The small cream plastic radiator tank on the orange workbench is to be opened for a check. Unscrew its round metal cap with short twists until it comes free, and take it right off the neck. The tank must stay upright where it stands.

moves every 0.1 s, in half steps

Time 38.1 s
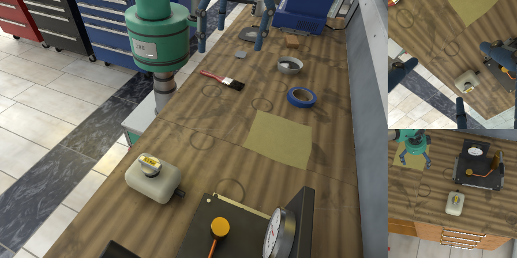C549 R519558369500600500592500460128e472445481

R500500500500500500460
R489504490500498500460
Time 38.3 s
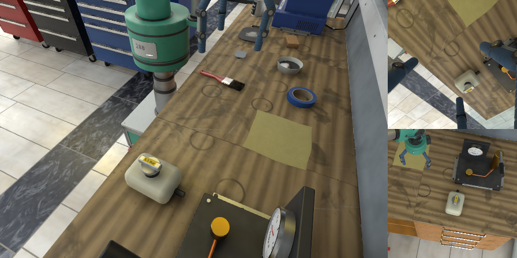C549 R519558368500600500592500461128e472445481

R470512472500492500460
R450524453500488500500
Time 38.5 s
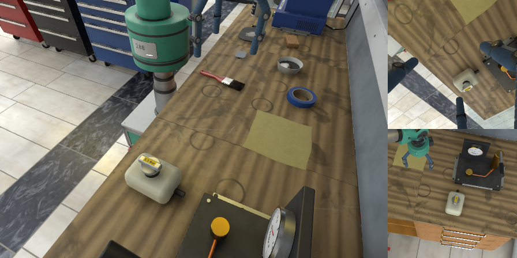C549 R515559365500600500593500464125e472446479

R439532440500484500500
R433540436500484500460
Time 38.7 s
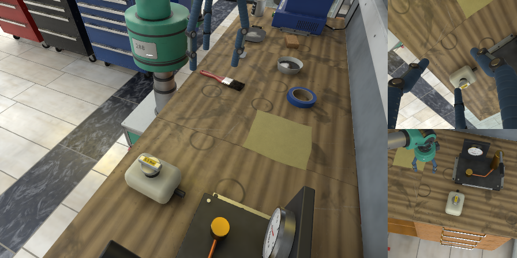C549 R508563358500600501595500469089e471448474

R433542436498484501477
R434546438498484501500
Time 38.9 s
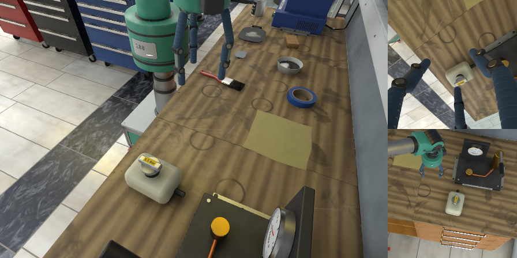C549 R501568352500600501597500475087e469451469

R437548439498482501500
R438554441498482501500
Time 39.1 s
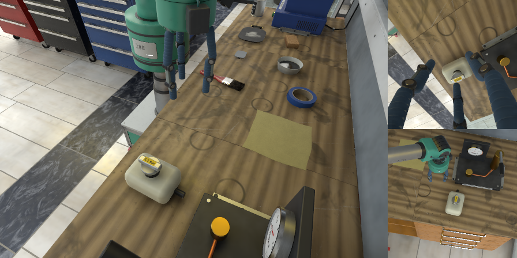C549 R495573345500600501598500481070e467455463

R439558442498484501500
R439562444498484501500
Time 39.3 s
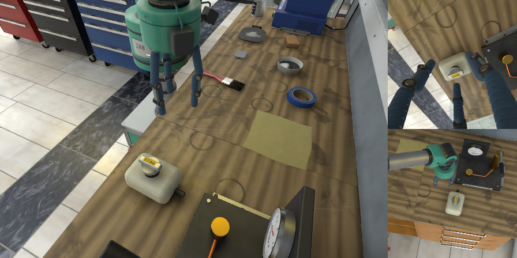C549 R489579339500600501599500487070e465459457

R444566444498482501500
R446572450498482501500
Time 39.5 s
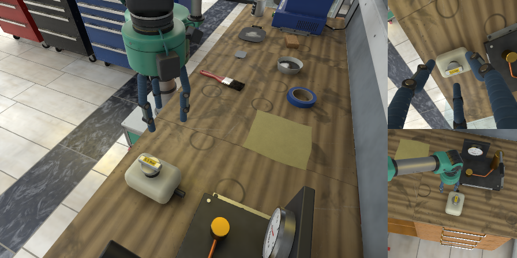C549 R483586334500600501600500494070e463464451

R452576454498484501500
R460576461498484501500
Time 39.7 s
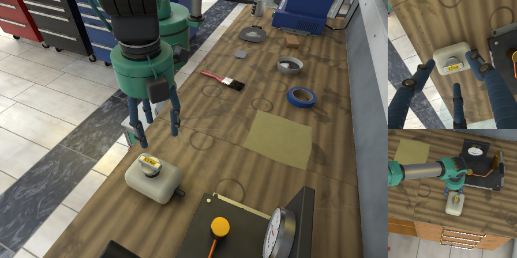C549 R478594329500600501600500499070e462469446

R470570472498486501500
R481556482498488501500
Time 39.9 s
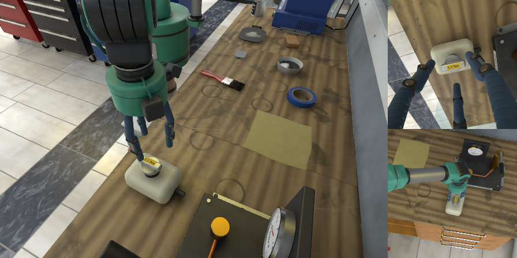C549 R475601326500600501600500504070e461474442

R488544488497492499500
R496528495
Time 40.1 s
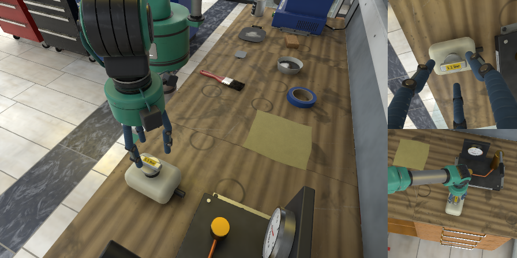C549 R474606325501600501600499507070e460477440

R497512499498498501500
hold
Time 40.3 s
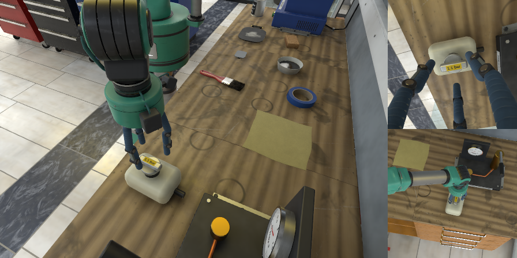C549 R474606325500600500600500508070e460477439

hold
R501502502
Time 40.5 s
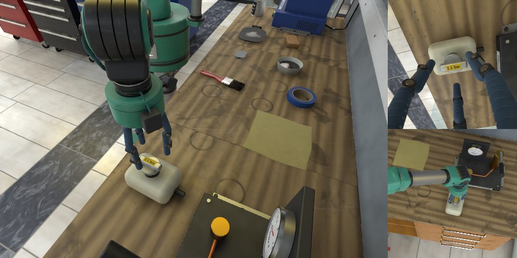C549 R474606325500600500600500508070e460477439

R502524499500502500500
R502546495500504500500
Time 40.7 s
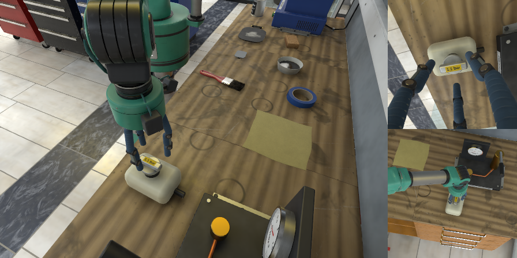C549 R474609325500600500600500507070e460478439

R500546496
R499526498
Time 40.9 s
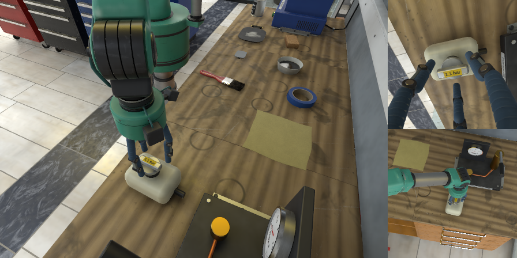C549 R474614324500600501600500506070e460481437

R500506500
hold
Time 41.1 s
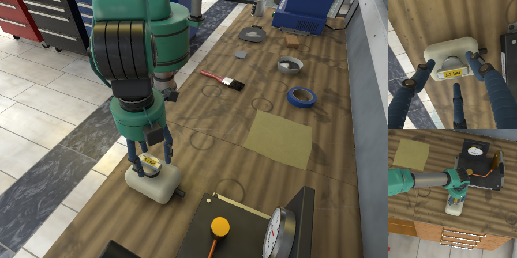C549 R474615324500600500600500506070e460481436

hold
hold
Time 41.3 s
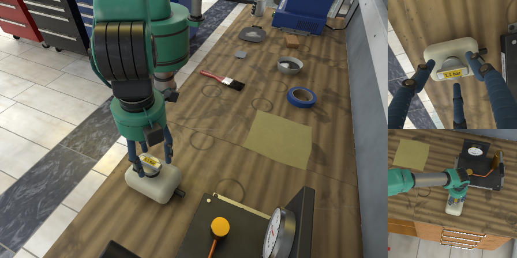C549 R474615324500600500600500506070e460481436

hold
hold
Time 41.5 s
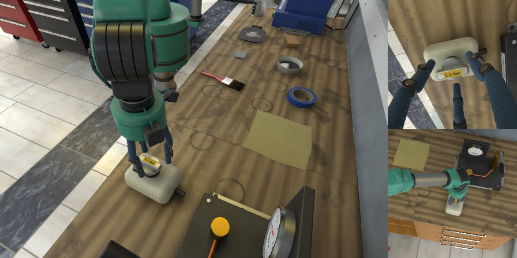C549 R474615324500600500600500506070e460481436

R500500500500500500460
R500500500500500500460
R500500500500500500460
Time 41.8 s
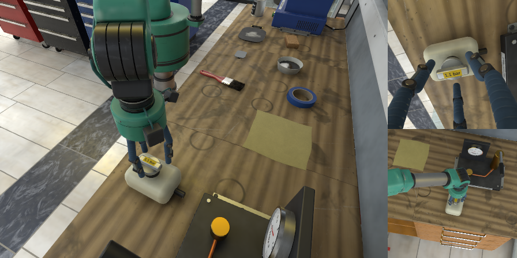C549 R474615324500600500600500506070e460481436

hold
hold
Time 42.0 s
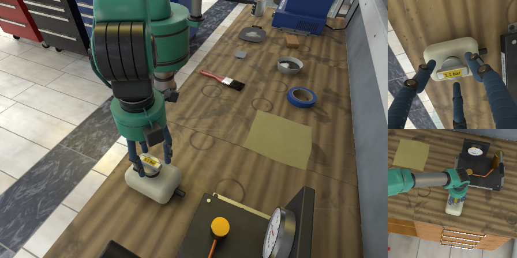C549 R474615324500600500600500506059e460481436

R500498500500500500460
hold
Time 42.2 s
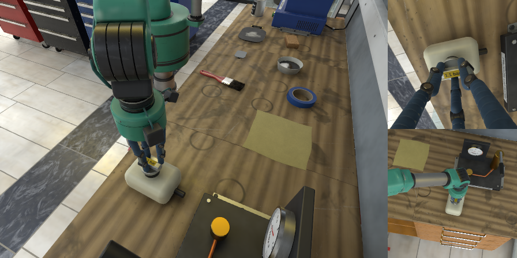C549 R474615324500600500600500506032e460481436

hold
hold
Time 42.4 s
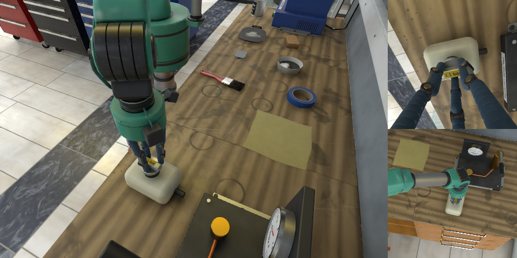C549 R474615324500600500600500506032e460481436

hold
hold
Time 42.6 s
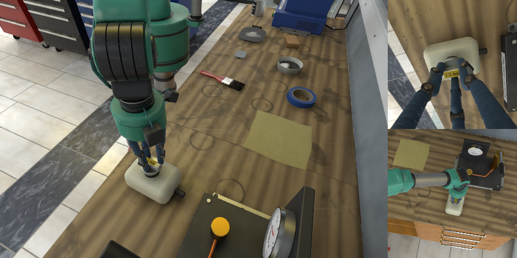C549 R474615324500600500600500506031e460481436

hold
R501504502
R500516504
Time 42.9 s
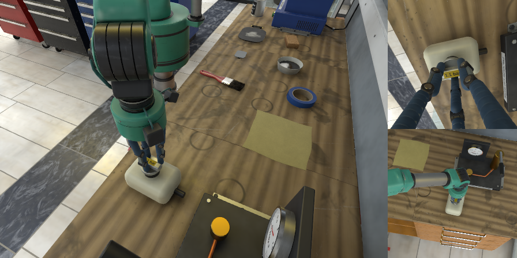C549 R474615324500600500600500506030e460481436

R500526504
R499534507
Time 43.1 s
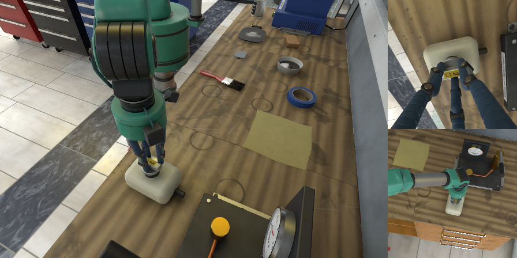C549 R474615324500600499600500506030e461481436

R499536507502492499500
R499536507502482499500
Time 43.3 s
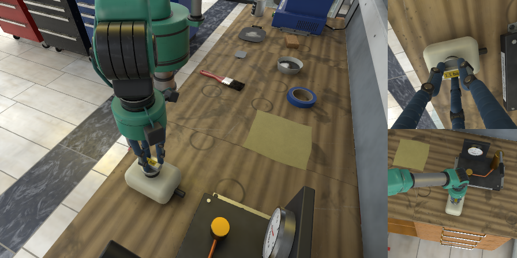C549 R474615324500600499600500508030e461481437

R497536508502466499500
R497536508502450499500
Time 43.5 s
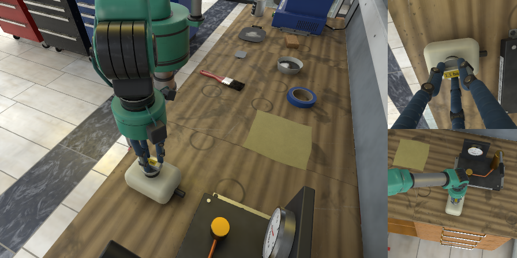C549 R474615324500600498598501519030e461481437

R496536506504430500500
R494534507504412500500
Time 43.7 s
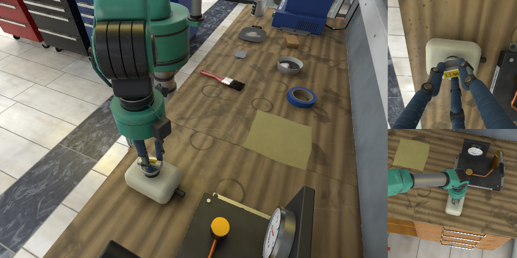C549 R474615325500600499590501544030e460481437

R494530505504400500500
R495524502502396499500
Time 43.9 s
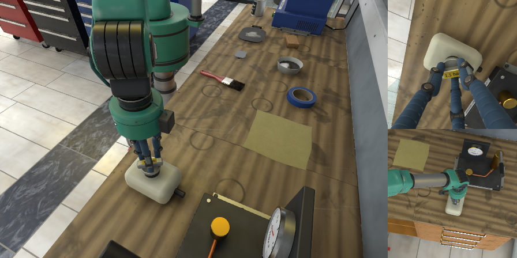C549 R473615325500600499569501573030e460481437

R494518501503394501500
R495514498503392501500
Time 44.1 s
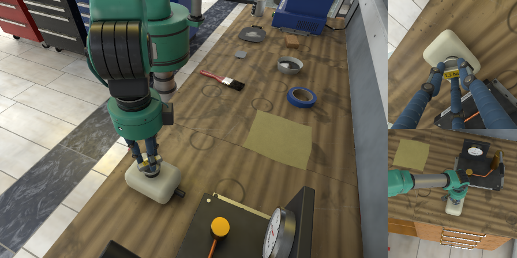C549 R473615324500600499537501593030e460481437

R497510497503396501500
R497506497501406502500
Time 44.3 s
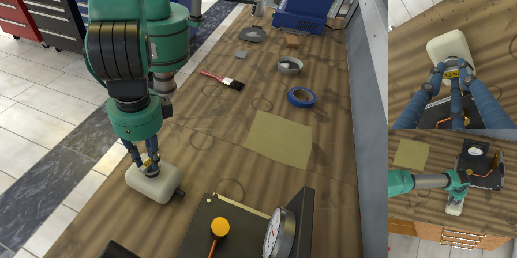C549 R472615324500600499502501600030e459481436

R498504496500426500500
R499504498500460500500
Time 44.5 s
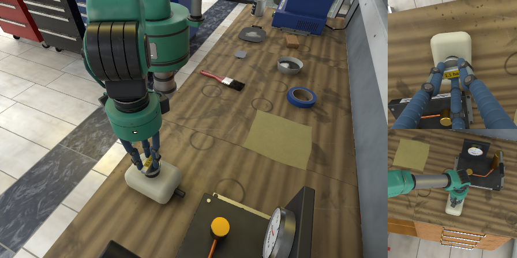C549 R472615324500600499479501598030e459481436

hold
hold
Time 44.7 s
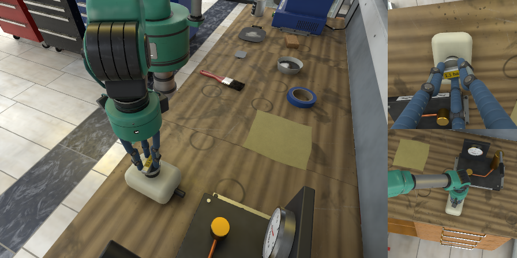C549 R472615324500600499477501597030e459481436

R500504500501500502540
R500504500501500502540
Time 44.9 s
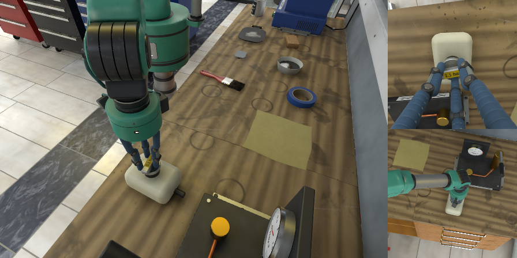C549 R472615324500600500477500597030e459481436

R500504500500500500540
R500504500500500500540
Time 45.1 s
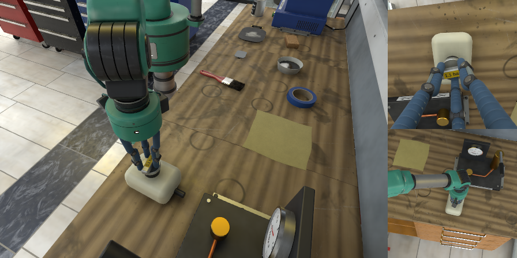C549 R472615324500600500477500597032e459481436

R500504500500500500540
R500502500500500500540
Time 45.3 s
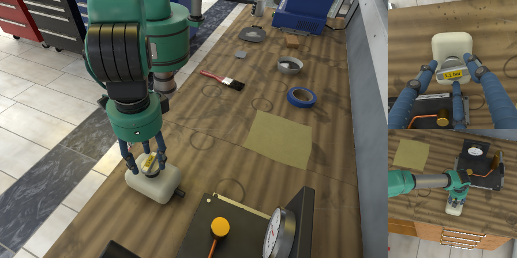C549 R472615324500600500477500597069e459481436

R500500500500500500527
hold
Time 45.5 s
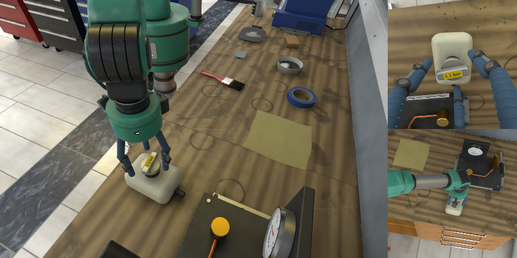C549 R472615323500600500477500597087e459482436

hold
hold
R500500500500502500500
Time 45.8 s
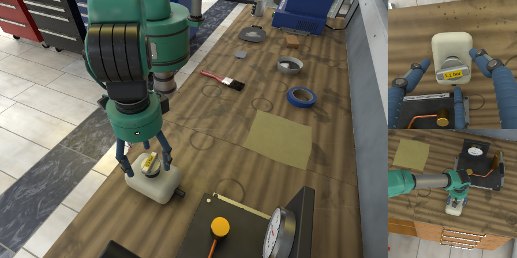C549 R472615323500600500477500597088e459482436

R498496501500532500500
R498492501500572500500
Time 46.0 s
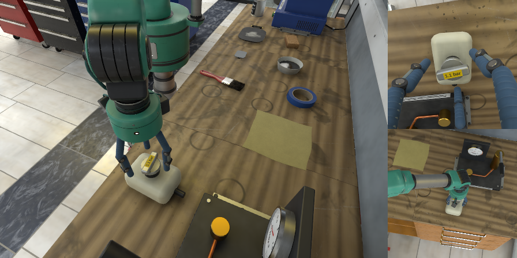C549 R472615324500600500485500599088e459481436

R498490501500598500500
R501496502500604500500
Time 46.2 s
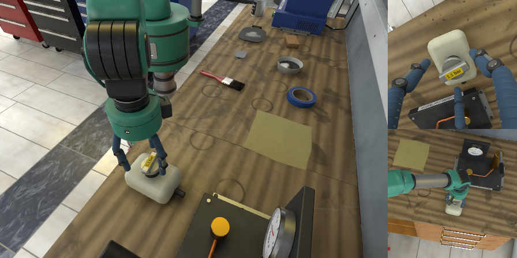C549 R472614324500600500519500598088e459481436

R500498500500606500500
R500500500500608500500
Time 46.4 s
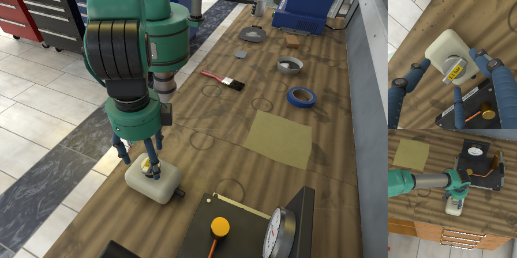C549 R472614324500600500554500584088e459481436

R500498500500608500500
R501500502500608500500
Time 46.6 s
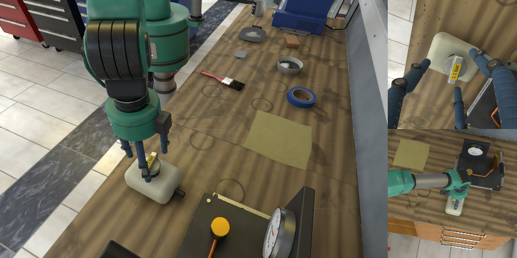C549 R472614324500600500582500557088e459481436

R500498500500608500500
R500500500500606500500
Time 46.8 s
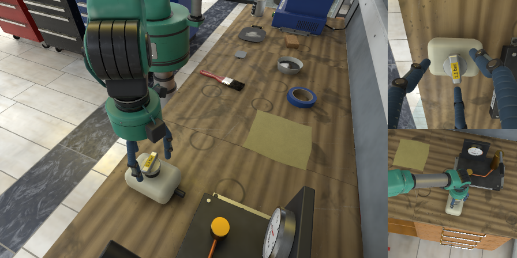C549 R472614324500600500598500521088e460481436

R500500500499602498500
R500500500499568498500
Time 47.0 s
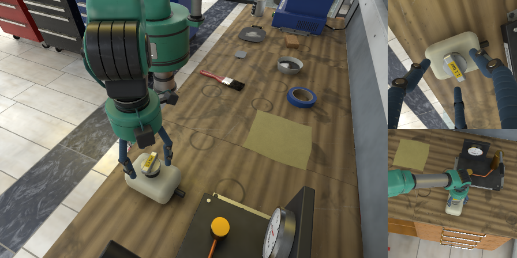C549 R472614324500600500599500484088e459481436

R500498500500528500500
R500500500
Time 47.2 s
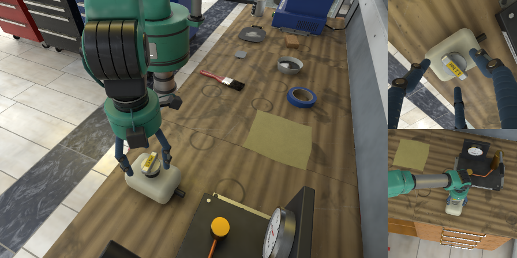C549 R472614324500600500596500471088e459481436

hold
R498498501500500500460
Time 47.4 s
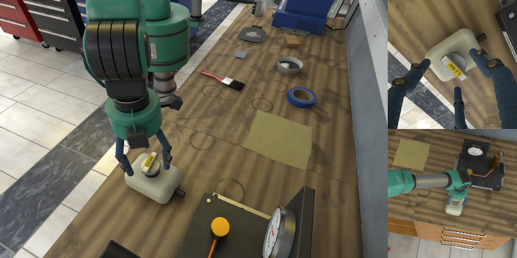C549 R472614324500600500596500471088e459481436

R500500500500500500460
R500500500500500500460
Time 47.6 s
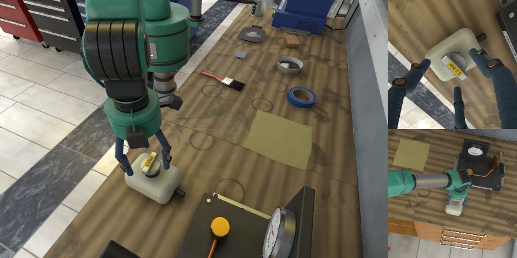C549 R472614324500600500596500471083e459481436

R500500500500500500460
R500498500500500500460
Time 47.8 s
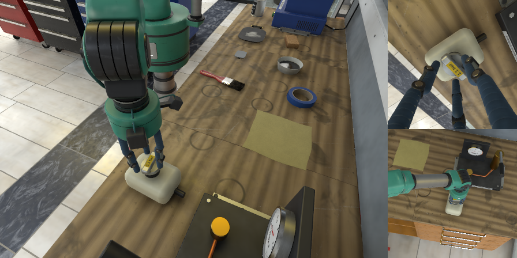C549 R472614324500600500596500471048e459481436

R500498500498500501470
hold
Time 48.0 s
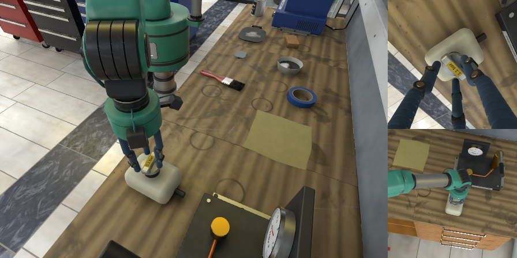C549 R472614323500600500596500471048e459481436

R501500502500500500500
hold
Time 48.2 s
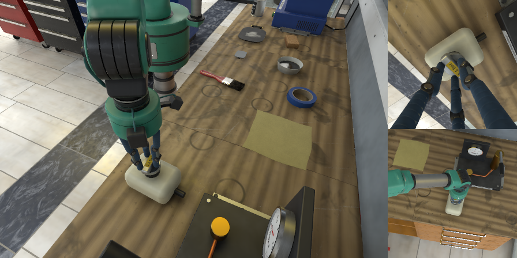C549 R472614324500600500596500471031e459481436

hold
R500500500500496500500
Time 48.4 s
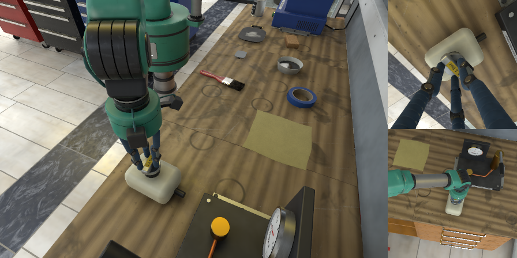C549 R472614324500600500596500471031e459481436

R500500500500478500500
R499500498500454500500
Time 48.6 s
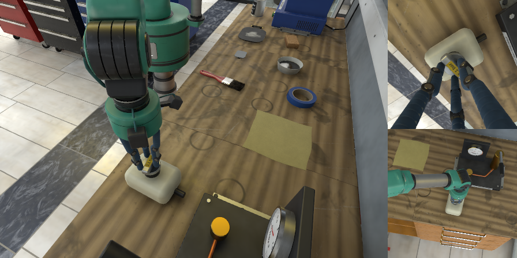C549 R472614323500600500597500477030e459481436

R499498498500430500500
R500498496500412500500
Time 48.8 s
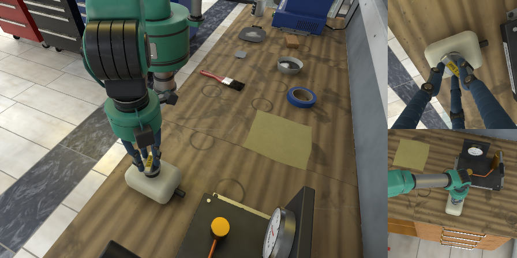C549 R472614323500600500600500500030e459481436

R500498496500404500500
R503498497500402500500
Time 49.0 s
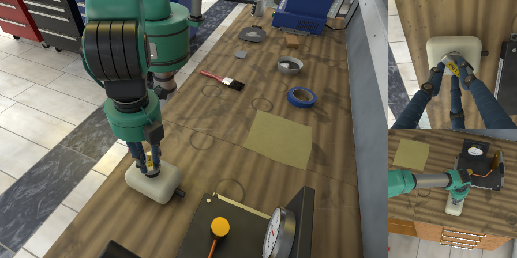C549 R472614323500600500594500534030e459481436

R503498497500400500500
R503498497500400500500
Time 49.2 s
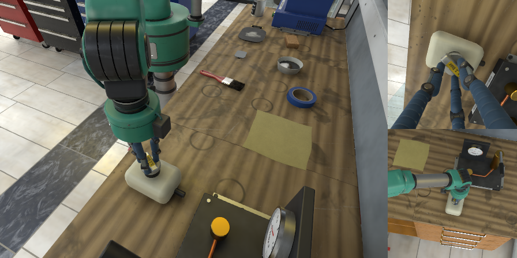C549 R472614322500600500576500565030e459482436

R505500498500402500500
R505498498500404500500
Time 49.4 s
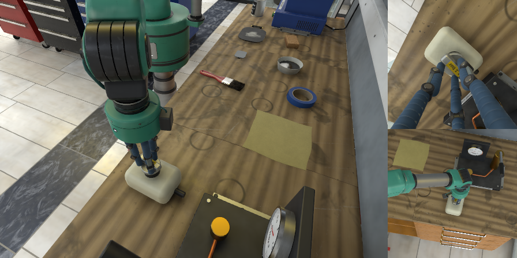C549 R473614322500600500549500587030e460482435

R504488500500426500500
R503476501500454500500
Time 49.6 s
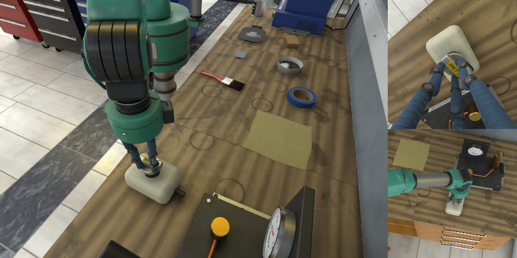C549 R473613322500600500522500598030e460482435

R500476500500478500500
hold
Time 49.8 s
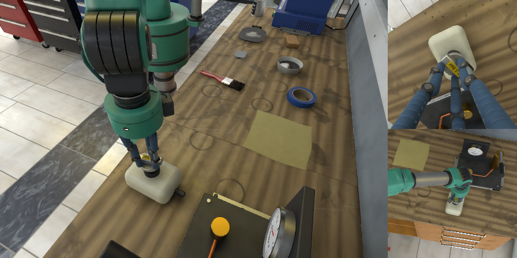C549 R473610322500600499513501599030e460481436

R500500500
hold
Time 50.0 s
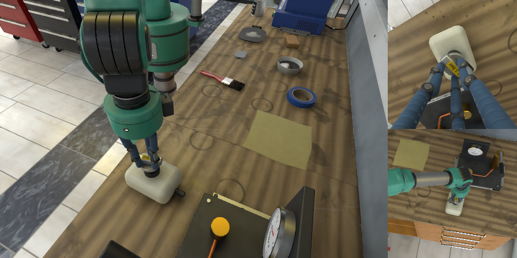C549 R473610322500600500512500599030e460481436

hold
hold
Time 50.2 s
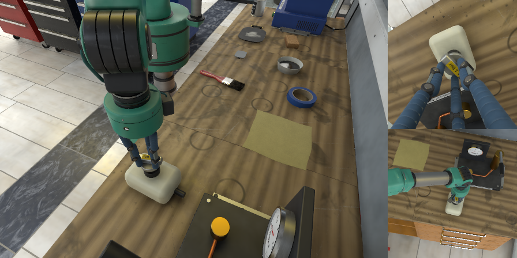C549 R473610322500600500512500599030e460481436

R508484518
R518470540
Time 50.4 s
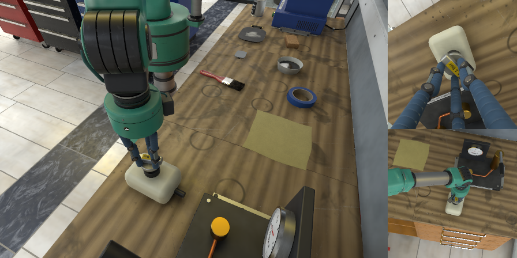C549 R474610323500600500512500599030e460480437

R533472568
R544494586
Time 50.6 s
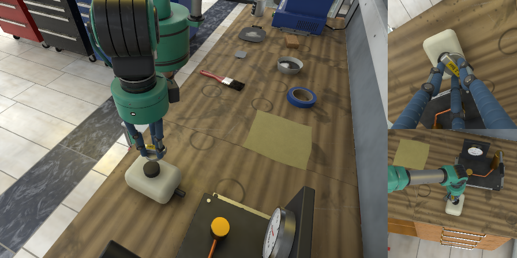C549 R477606329500600499512501599030e461474442

R544526592
R541550585
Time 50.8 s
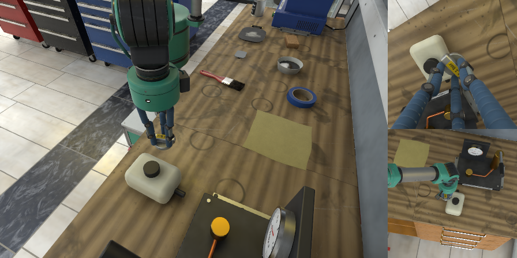C549 R482608339500600499512501599030e463470448

R532576569
R526588552
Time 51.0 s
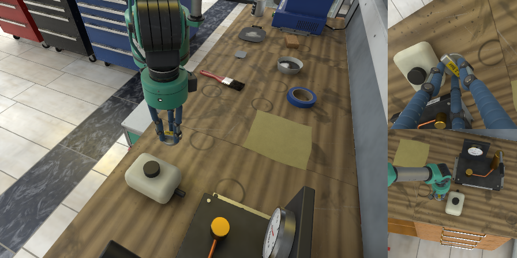C549 R485616346500600499513501599030e465469450

R517590536
R510582522
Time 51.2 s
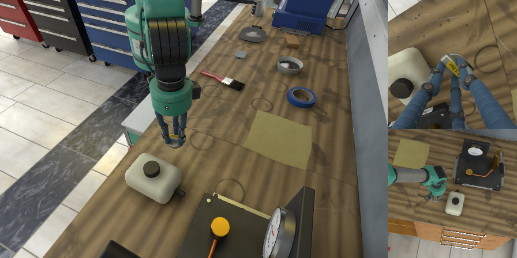C549 R487625350500600500512500599030e467472448

R505564511
R502546504
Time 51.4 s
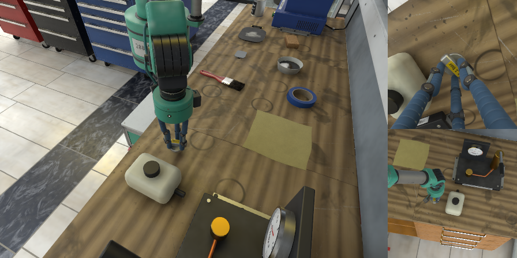C549 R488633352500600500512500599030e468475446

R501530502
R500518500
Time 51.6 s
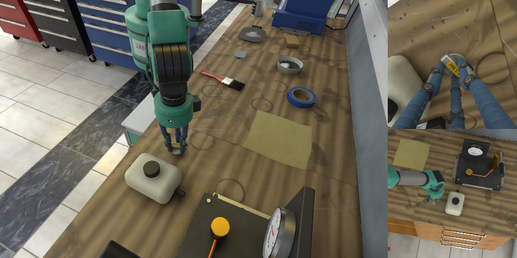C549 R488636352500600500512500599030e468477445

R500506500
hold
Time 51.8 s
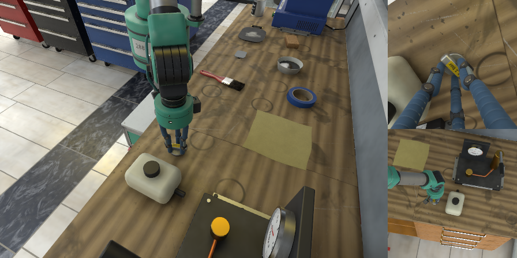C549 R488637352500600500512500599030e468478445

hold
R500502500500500500534
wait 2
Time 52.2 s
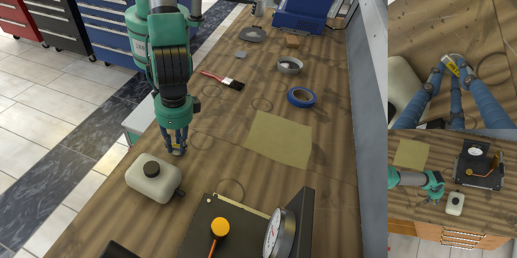C549 R488637352500600500512500599030e468478445

hold
hold
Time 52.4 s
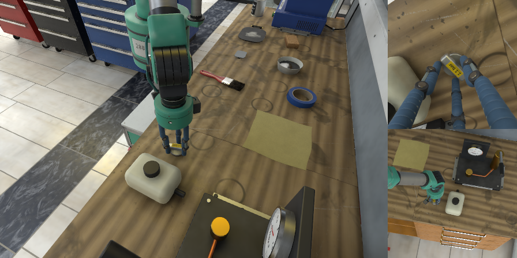C549 R488638352500600500512500599056e468478445

hold
hold
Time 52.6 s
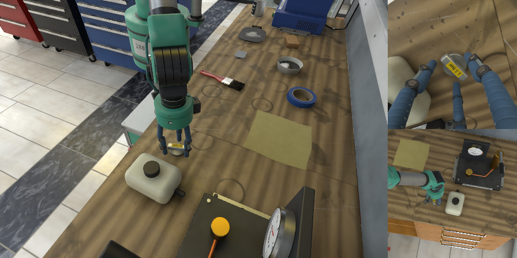C549 R488637352500600500512500599065e468478445

hold
R500486500
R500462500
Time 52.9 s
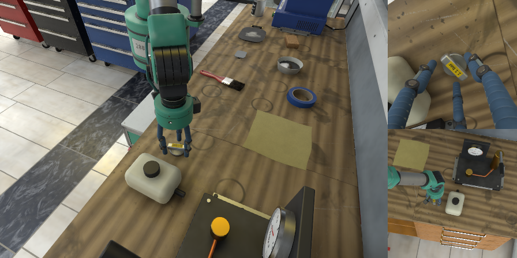C549 R488637352500600500512500599065e468477445

R501432502
R502408505
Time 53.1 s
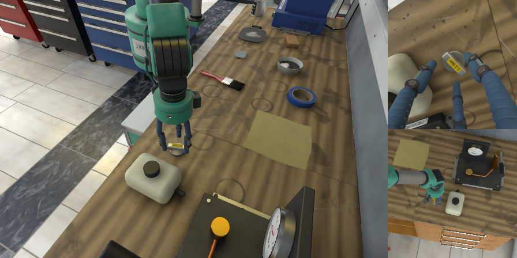C549 R488630352500600500512500599065e467474448

R505396511
R507390515
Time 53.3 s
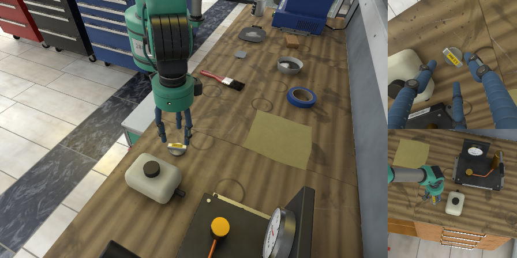C549 R488620353500600499512501599065e467468453

R507400516
R510420517
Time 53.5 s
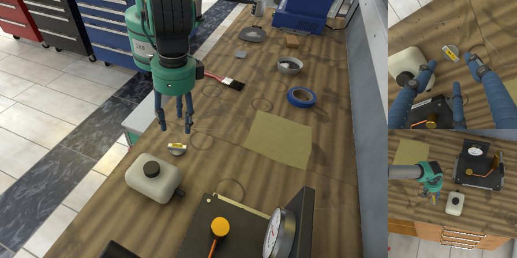C549 R489609354500600499512501599065e466462458

R508450514503500501500
R503476507
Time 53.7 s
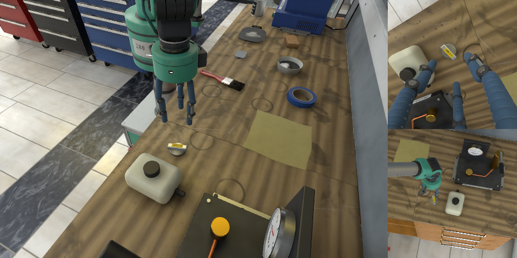C549 R490603356500600499512501599065e466460461

hold
hold
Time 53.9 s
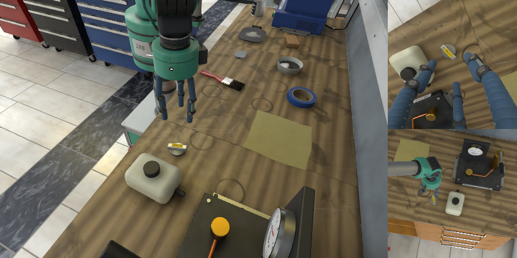C549 R490602356500600500512500599065e466459461

hold
hold
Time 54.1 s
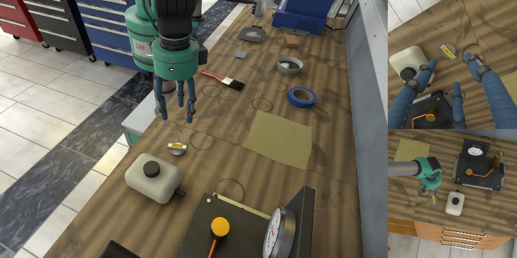C549 R490602356500600500512500599065e466459461

hold
hold
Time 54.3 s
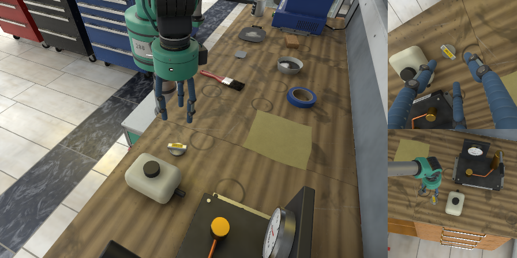C549 R490602356500600500512500599065e466459461

hold
hold
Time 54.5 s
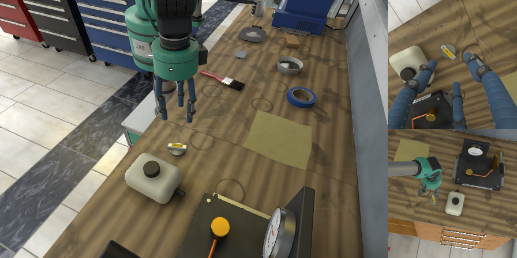C549 R490602356500600500512500599065e466459461

hold
hold
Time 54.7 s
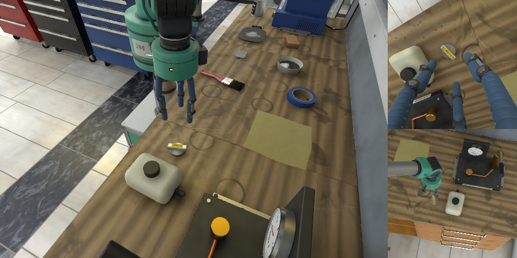C549 R490602356500600500512500599065e466459461

done
